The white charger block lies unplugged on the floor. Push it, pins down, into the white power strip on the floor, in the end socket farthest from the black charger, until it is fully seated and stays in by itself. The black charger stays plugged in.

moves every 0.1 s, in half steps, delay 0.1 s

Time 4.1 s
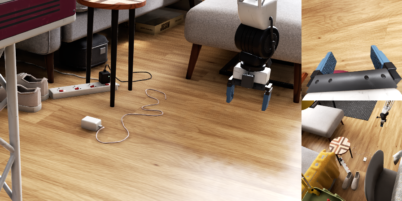C523 R579640585500600500591500458094e545440556

hold
R498500499499502502500
R498500501498506506500
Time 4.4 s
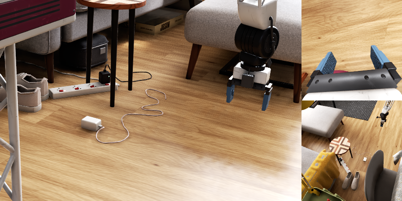C523 R579640585500600500591500458094e545440556

R490502506497514510500
R481506509494520515500
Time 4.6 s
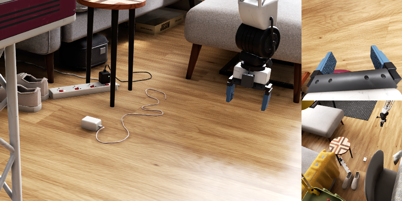C523 R578640586497600499589502455094e546440556

R466512518492526521500
R455516529492528523500
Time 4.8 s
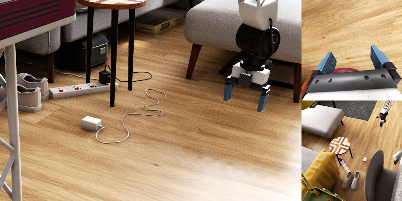C523 R576641587491600497585506448094e545441557

R440520540492530523500
R427524547491530525500
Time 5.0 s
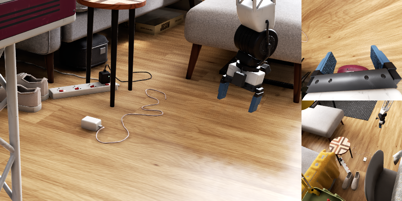C523 R570643590483598496578511439094e544444559

R419528555492528523500
R413530561492528523500
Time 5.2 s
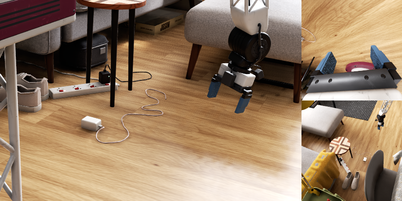C523 R562645595474596495570515430094e542447563

R409532560492528521500
R410530563495526519500
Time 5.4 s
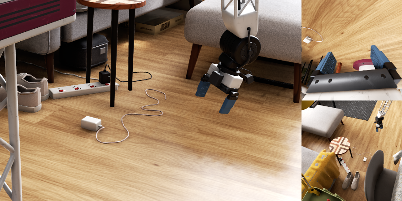C523 R553649602466594495561518423094e538452568

R409532562495524519500
R411532561495524519500
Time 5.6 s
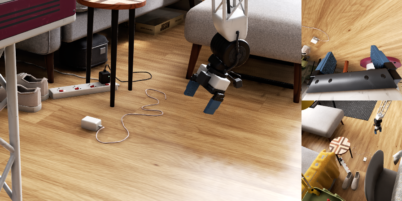C523 R543652608459591496552520417094e534456573

R411534561493522519500
R410532563493522517500
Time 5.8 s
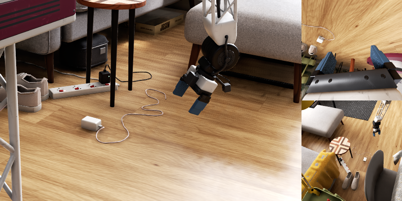C523 R534655615453588498543521412094e529461578

R410532563495522517500
R411532561495522517500
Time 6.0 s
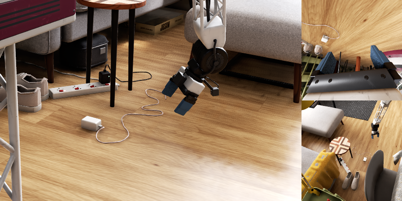C523 R524659622447585499535521409094e524466582

R411534561495522517500
R411534561495524517500
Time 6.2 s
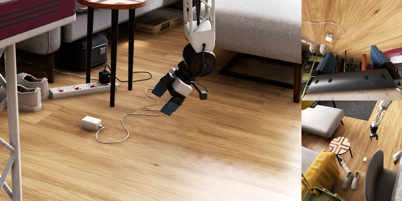C523 R515662628442581502526521406094e519471586

R411536561495524517500
R411536561495524519500
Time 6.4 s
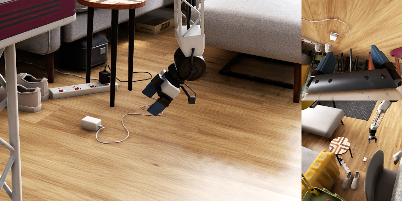C523 R505666634437578505517520403094e513476590

R413536561495524519500
R413536561493524519500
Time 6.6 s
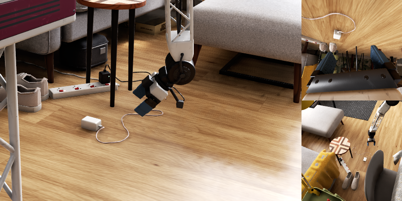C523 R496670641433573509507519402094e508482593

R413538561493526519500
R415540560494530521500
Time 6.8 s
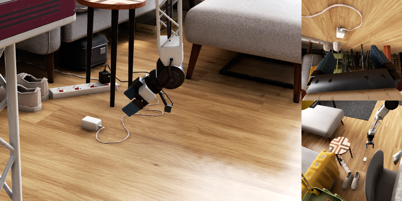C523 R487673647429569513497516401094e502489596

R420538557494530523500
R428536551492530523500
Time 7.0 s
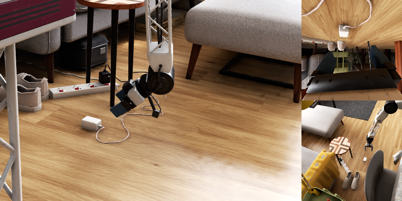C523 R478678654425564519485512402094e496495599

R439536541492530523500e465560513
R452534533494530521500
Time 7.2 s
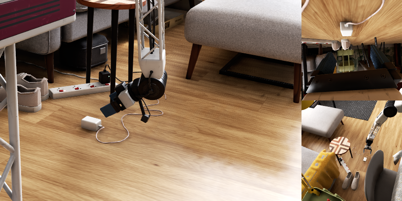C523 R470681659423558525474507404094e491502600

R469526523495524517500
R484516512497516512500
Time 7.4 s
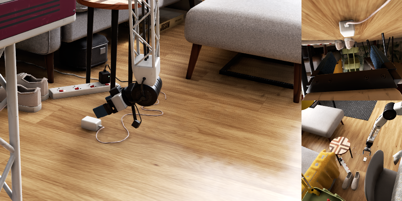C523 R466685662421553532464503407094e488508601

R495508505498510506500
R498504499499504502500
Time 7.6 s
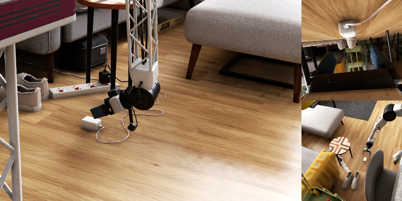C523 R464686663421550535460500408094e487511601

hold
R500500500
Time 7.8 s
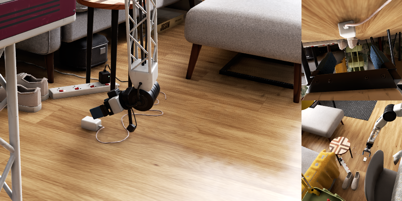C523 R464686663421550535459500409094e486512601

hold
R498502501500500500495
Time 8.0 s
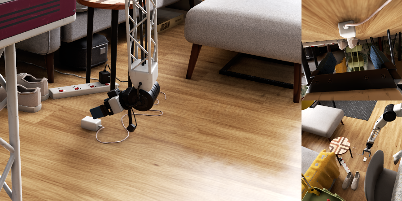C523 R464686663421550536459500409094e486512601

R493514504
R485530508500500500485
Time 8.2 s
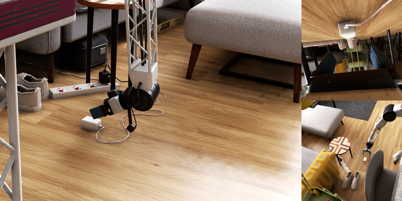C523 R464686663421550536459500409094e486512601

R475546514500502500500
R470554519500502500480
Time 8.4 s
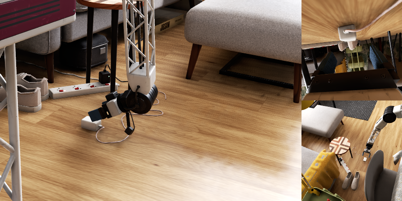C523 R462690664421550535459500409083e485515601

R469556516500502500500
R471546515
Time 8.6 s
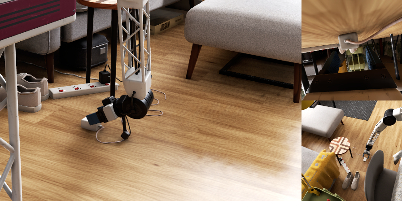C523 R459696666421550536458500409070e482522601

R478532511
R488520505
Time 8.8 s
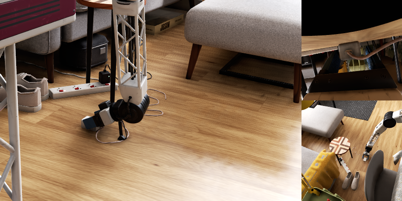C523 R455701667421550536458500409070e479527600

R497508503
R498504499500500500497
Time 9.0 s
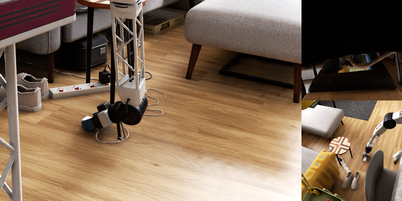C523 R455703668421550536458500409070e477530600

hold
hold
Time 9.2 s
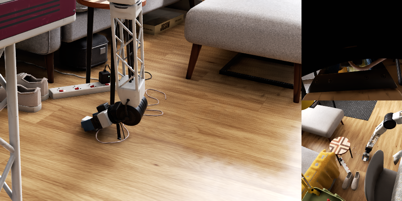C523 R455703668421550536458500409070e477530600

R500500500500500500460
R500500500500500500460
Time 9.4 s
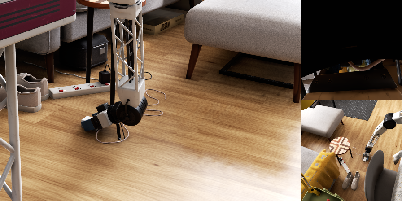C523 R455703668421550536458500409061e477530600

R500500500500500500460
R500500500500500500460
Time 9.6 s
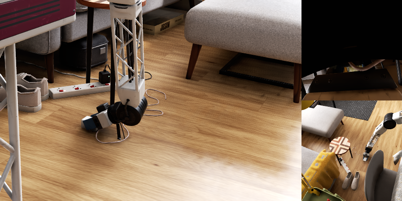C523 R454703668421550536458500409044e477531600

R500500500500500500490
R500500500500500500490
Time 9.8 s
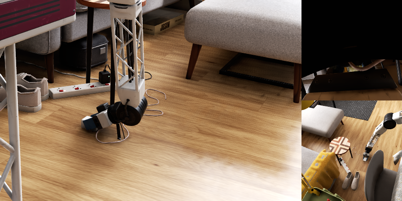C523 R454703668421550536458500409044e477531600

R500500500500500500490
hold
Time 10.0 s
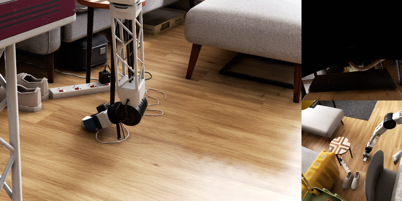C523 R454703668421550536458500409044e477531600

hold
hold
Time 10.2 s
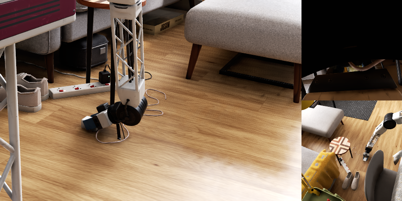C523 R454703668421550536458500409044e477531600

hold
R500484500
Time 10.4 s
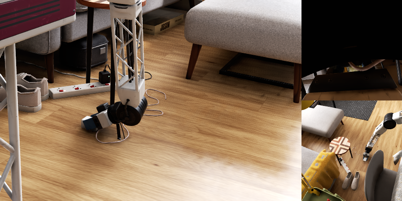C523 R454703668421550536458500409044e477531600

R498466501
R489440509503496497500
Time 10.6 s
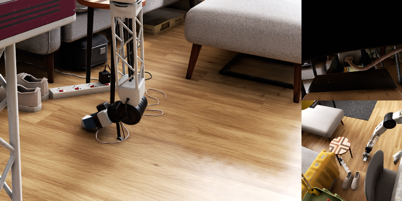C523 R454701668421550536458500409044e477529600

R477424515508490492500
R471426521514482487500
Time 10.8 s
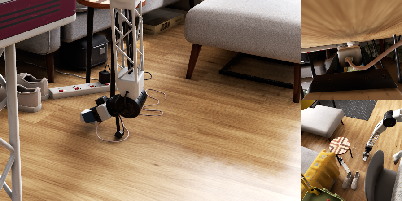C523 R453694669422551536460502409044e477523602

R467442524519474484500
R467460524520472480500
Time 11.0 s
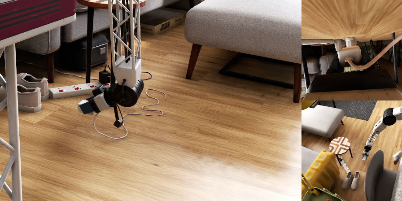C523 R450687671422553533467510406044e475514605

R470472525520472480500
R472478526520472480500
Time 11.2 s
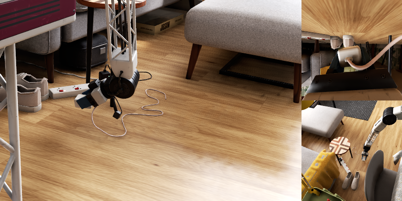C523 R446683674423556529477519404044e471509607

R472482526520472480500
R471482530522474481500
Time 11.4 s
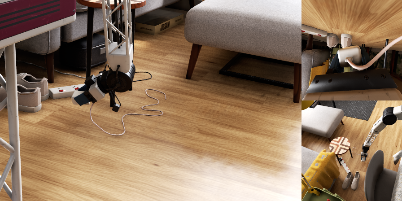C523 R444681677424559526489527404044e468506608

R471484531522472481500
R473488532520472480500
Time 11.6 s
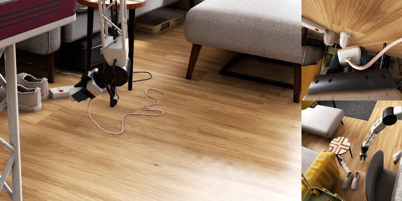C523 R440679680426563523500535406044e465504609

R472490534520474480500
R472492536520474480500
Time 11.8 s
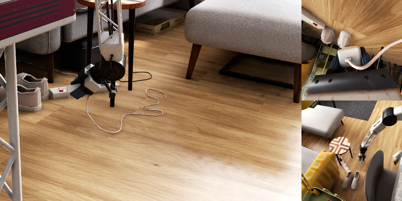C523 R437678683428566520513541410044e461502610

R473492538522474481500
R473492540522472481500
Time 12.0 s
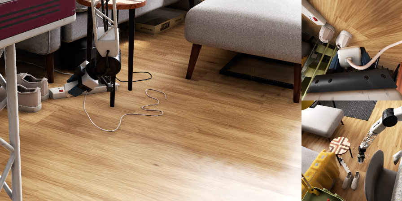C523 R435677687431570519524547415044e458501611

R473496540520472479500
R474498541520474479500
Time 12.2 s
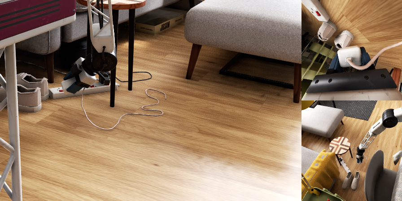C523 R432676691434573517536551422044e454501612

R474500543522474481500
R478500544522474481500
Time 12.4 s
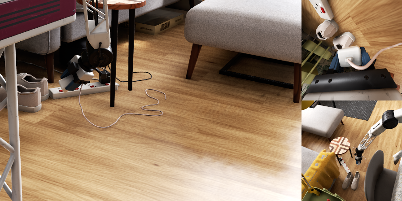C523 R429676696438577517547554430044e450501613

R478502544520474480500
R478502544520474480500
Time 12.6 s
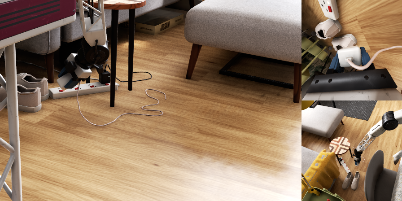C523 R427676701442579517558555440044e447502613

R480504542522472481500
R484504545522472481500
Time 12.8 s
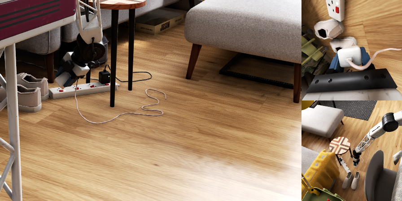C523 R424677705446582517567555450044e444503613

R481504547522474481500
R482506545522474479500
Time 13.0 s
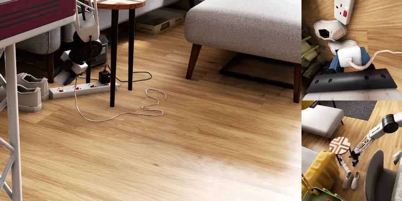C523 R422677710450584518575553462044e441505614

R486508544520474479500
R488510544520474480500
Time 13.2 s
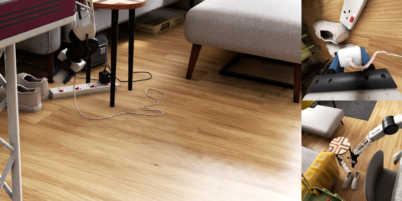C523 R421678715454586521583550474044e438507614

R488508544522474481500
R487510540522474481500
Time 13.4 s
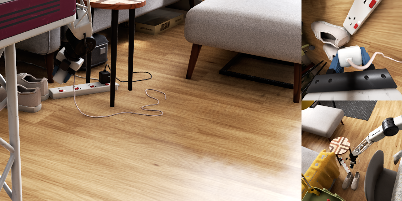C523 R419679719458588523588546486044e436510613

R489508541522474481500
R491510541522472481500
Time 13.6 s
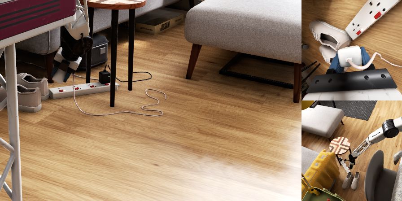C523 R418680724462589526592540498044e434513613

R492514537522472479500e484530500
R491512535522474479500
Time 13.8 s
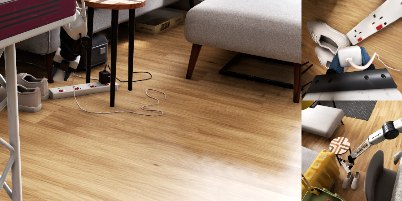C523 R417681728465589529594533511044e432517612

R491512533520474480500
R494514529520474480500
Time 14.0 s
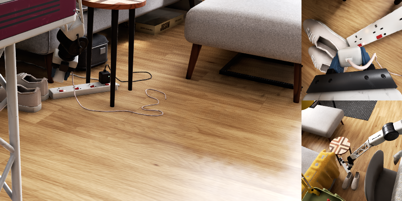C523 R416683732469589533594525522044e430519612

R495516526522474481500
R496514524522474481500
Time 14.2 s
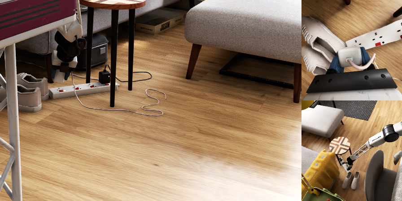C523 R415684735472589536593516533044e429523611

R497516518519476482500
R497512512514484487500
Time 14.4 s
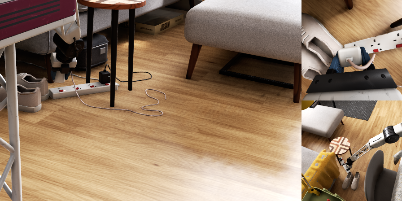C523 R415686737474588540590507543044e428527610

R498506508508490492500
R497502503505494497500
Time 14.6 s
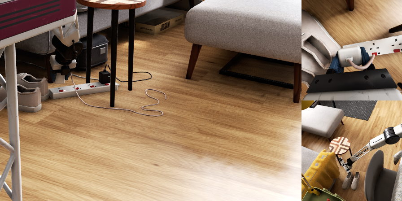C523 R415687738476587543588501547044e427530608

hold
hold
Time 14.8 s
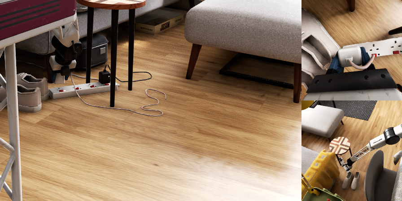C523 R415687738476587543587500549044e427531608

hold
hold
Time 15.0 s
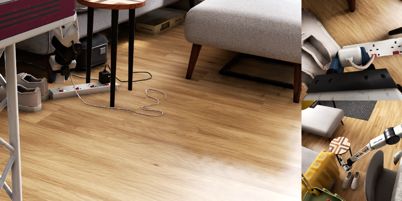C523 R414687738475587544587500549044e427532608

R502506501
R501512502
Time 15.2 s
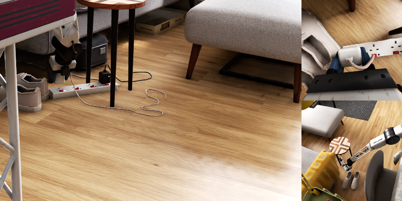C523 R415687738475587544587500549044e427532608

R501518502
R500522500
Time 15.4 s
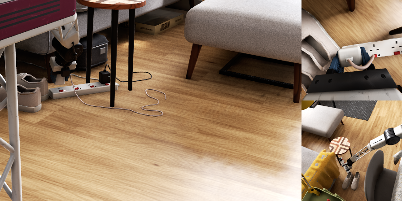C523 R415689739475587544587500549044e427533607

R501522498
R499516502
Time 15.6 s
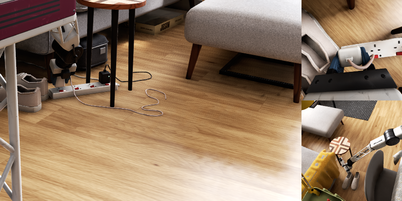C523 R415691738475587543587500549044e427536607

R500514500
R500512500
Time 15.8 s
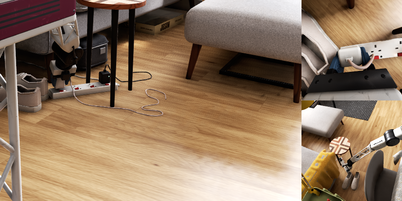C523 R415693739475587543587500549044e427539606

R500510500
R500510500
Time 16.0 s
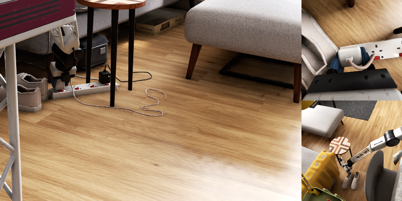C523 R415694739475587544587500549044e427541606

R500514500
R501518498
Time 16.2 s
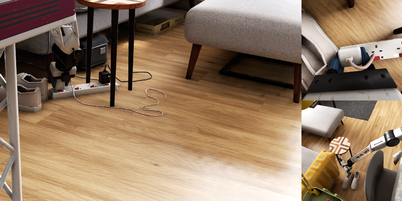C523 R415694739475586544587500549044e427541605

R501520498
R500520500
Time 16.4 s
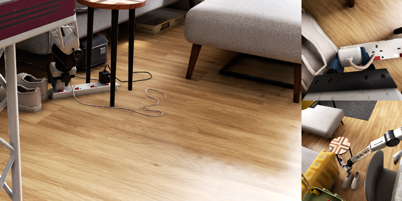C523 R415694739475586544587500549044e427541605

hold
hold
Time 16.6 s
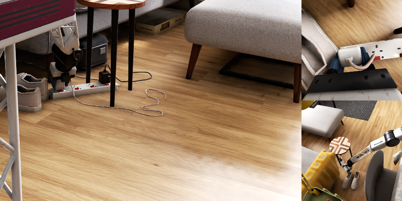C523 R415694739475586544587500549044e427541605

R502514501
R502508501
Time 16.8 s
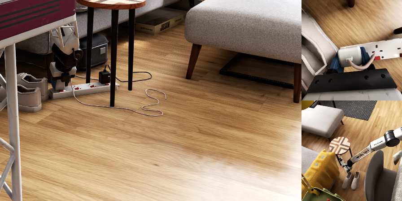C523 R415694739475586544587500549044e427541605

R502502501
R500496500
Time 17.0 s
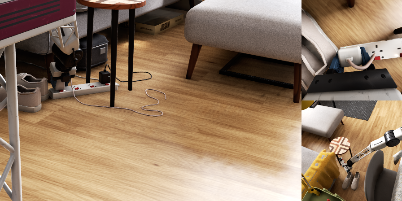C523 R415694739475586544587500549044e427541605

R500494500
R500492500
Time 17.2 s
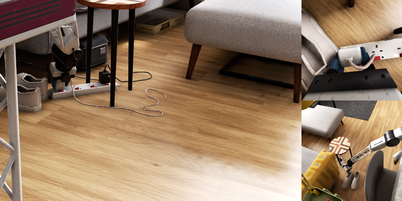C523 R415694739475587544587500549044e427541605

R502492501
hold
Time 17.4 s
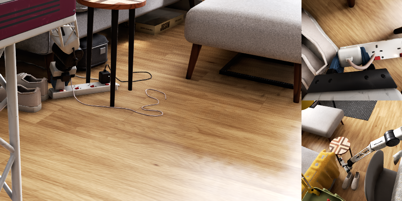C523 R415694739475587543587501549044e427541605

hold
hold
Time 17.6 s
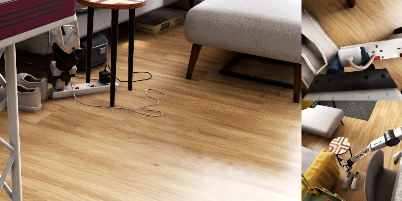C523 R415693739475587543587501549044e428540606

R500502500
R500506500501500498524
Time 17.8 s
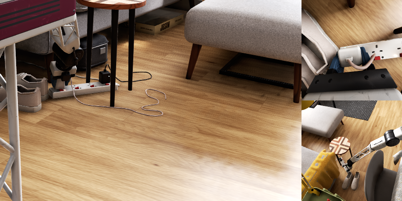C523 R415693739475587543587501549044e428540606

hold
hold
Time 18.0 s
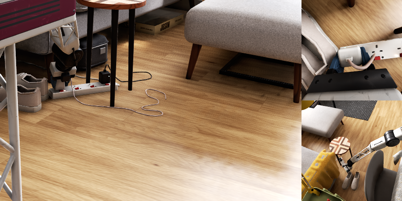C523 R415694739475587544587500549044e427541605

R500500500500500500500
hold
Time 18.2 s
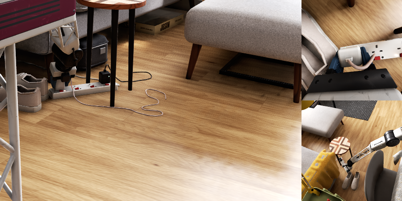C523 R415694739475587544587500549053e427541605

R500502500
R500500500
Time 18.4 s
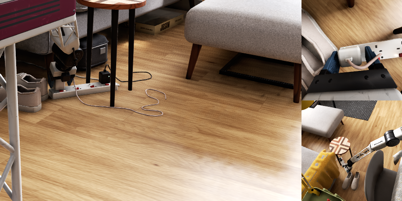C523 R415694739475587544587500549067e427541605

R501490496
R502478492500500500505
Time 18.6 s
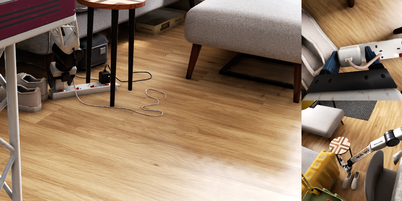C523 R415694739475587544587500549067e427541605

R506460487e502426521
R506446479e504398530
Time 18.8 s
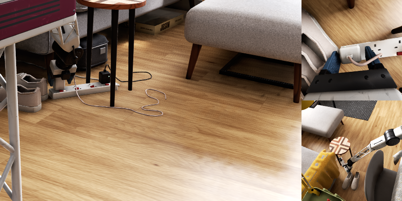C523 R415691738475586544587500549067e428537606

R505432474500500500506e504382532
R503426468e502374532
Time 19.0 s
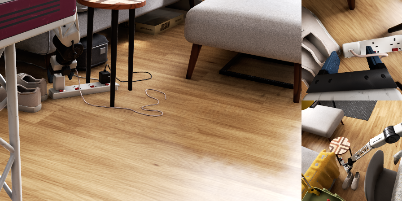C523 R416685735475586544587500549077e428527609

R502422463498500499504e500368529
R497418458e497368526
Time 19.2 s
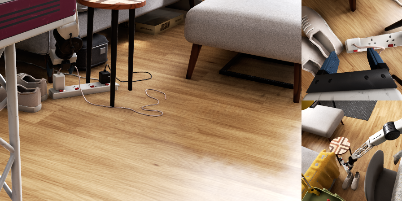C523 R416677732475586544587500549081e428514612

R494428459e497386518
R494446467e497420505
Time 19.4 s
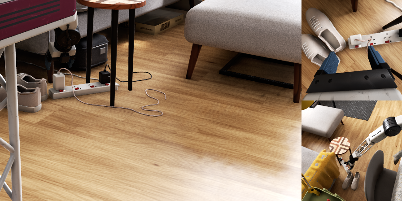C523 R416668727476586544587500549081e428500614

R496470478e498456499
R497488489
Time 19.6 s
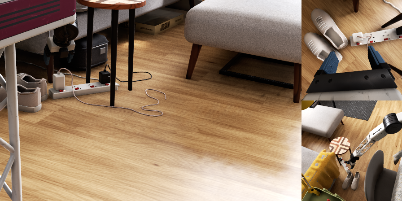C523 R415663724476587544587500549081e428491615

hold
hold
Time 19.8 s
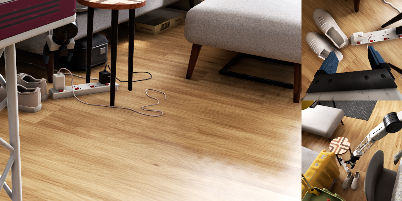C523 R415662724476587544587500549081e427489615

hold
R500500500
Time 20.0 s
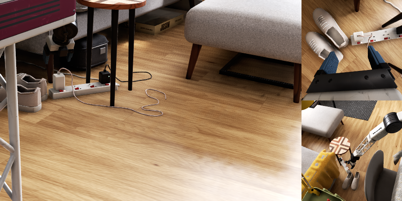C523 R415662724476587543587500549081e427489615

hold
hold
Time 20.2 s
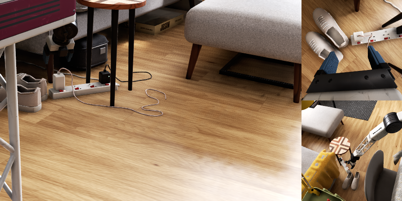C523 R415662724476587543587500549081e427489615

hold
hold
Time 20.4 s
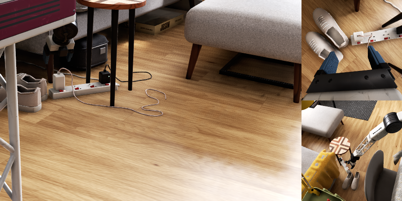C523 R415662724476587543587500549081e427489615

hold
hold
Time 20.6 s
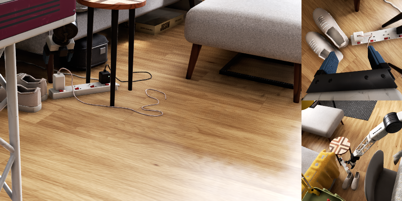C523 R415662724476587543587500549081e427489615

hold
hold
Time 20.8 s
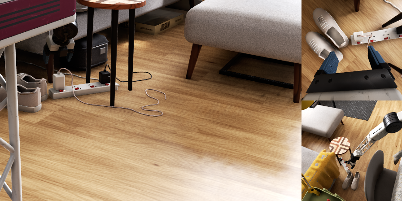C523 R415662724476587543587500549081e427489615

hold
hold
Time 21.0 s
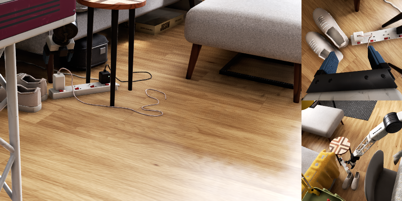C523 R415662724476587543587500549081e427489615

hold
hold
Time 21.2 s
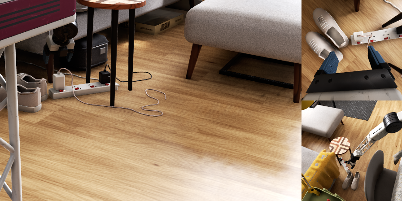C523 R415662724476587543587500549081e427489615

done
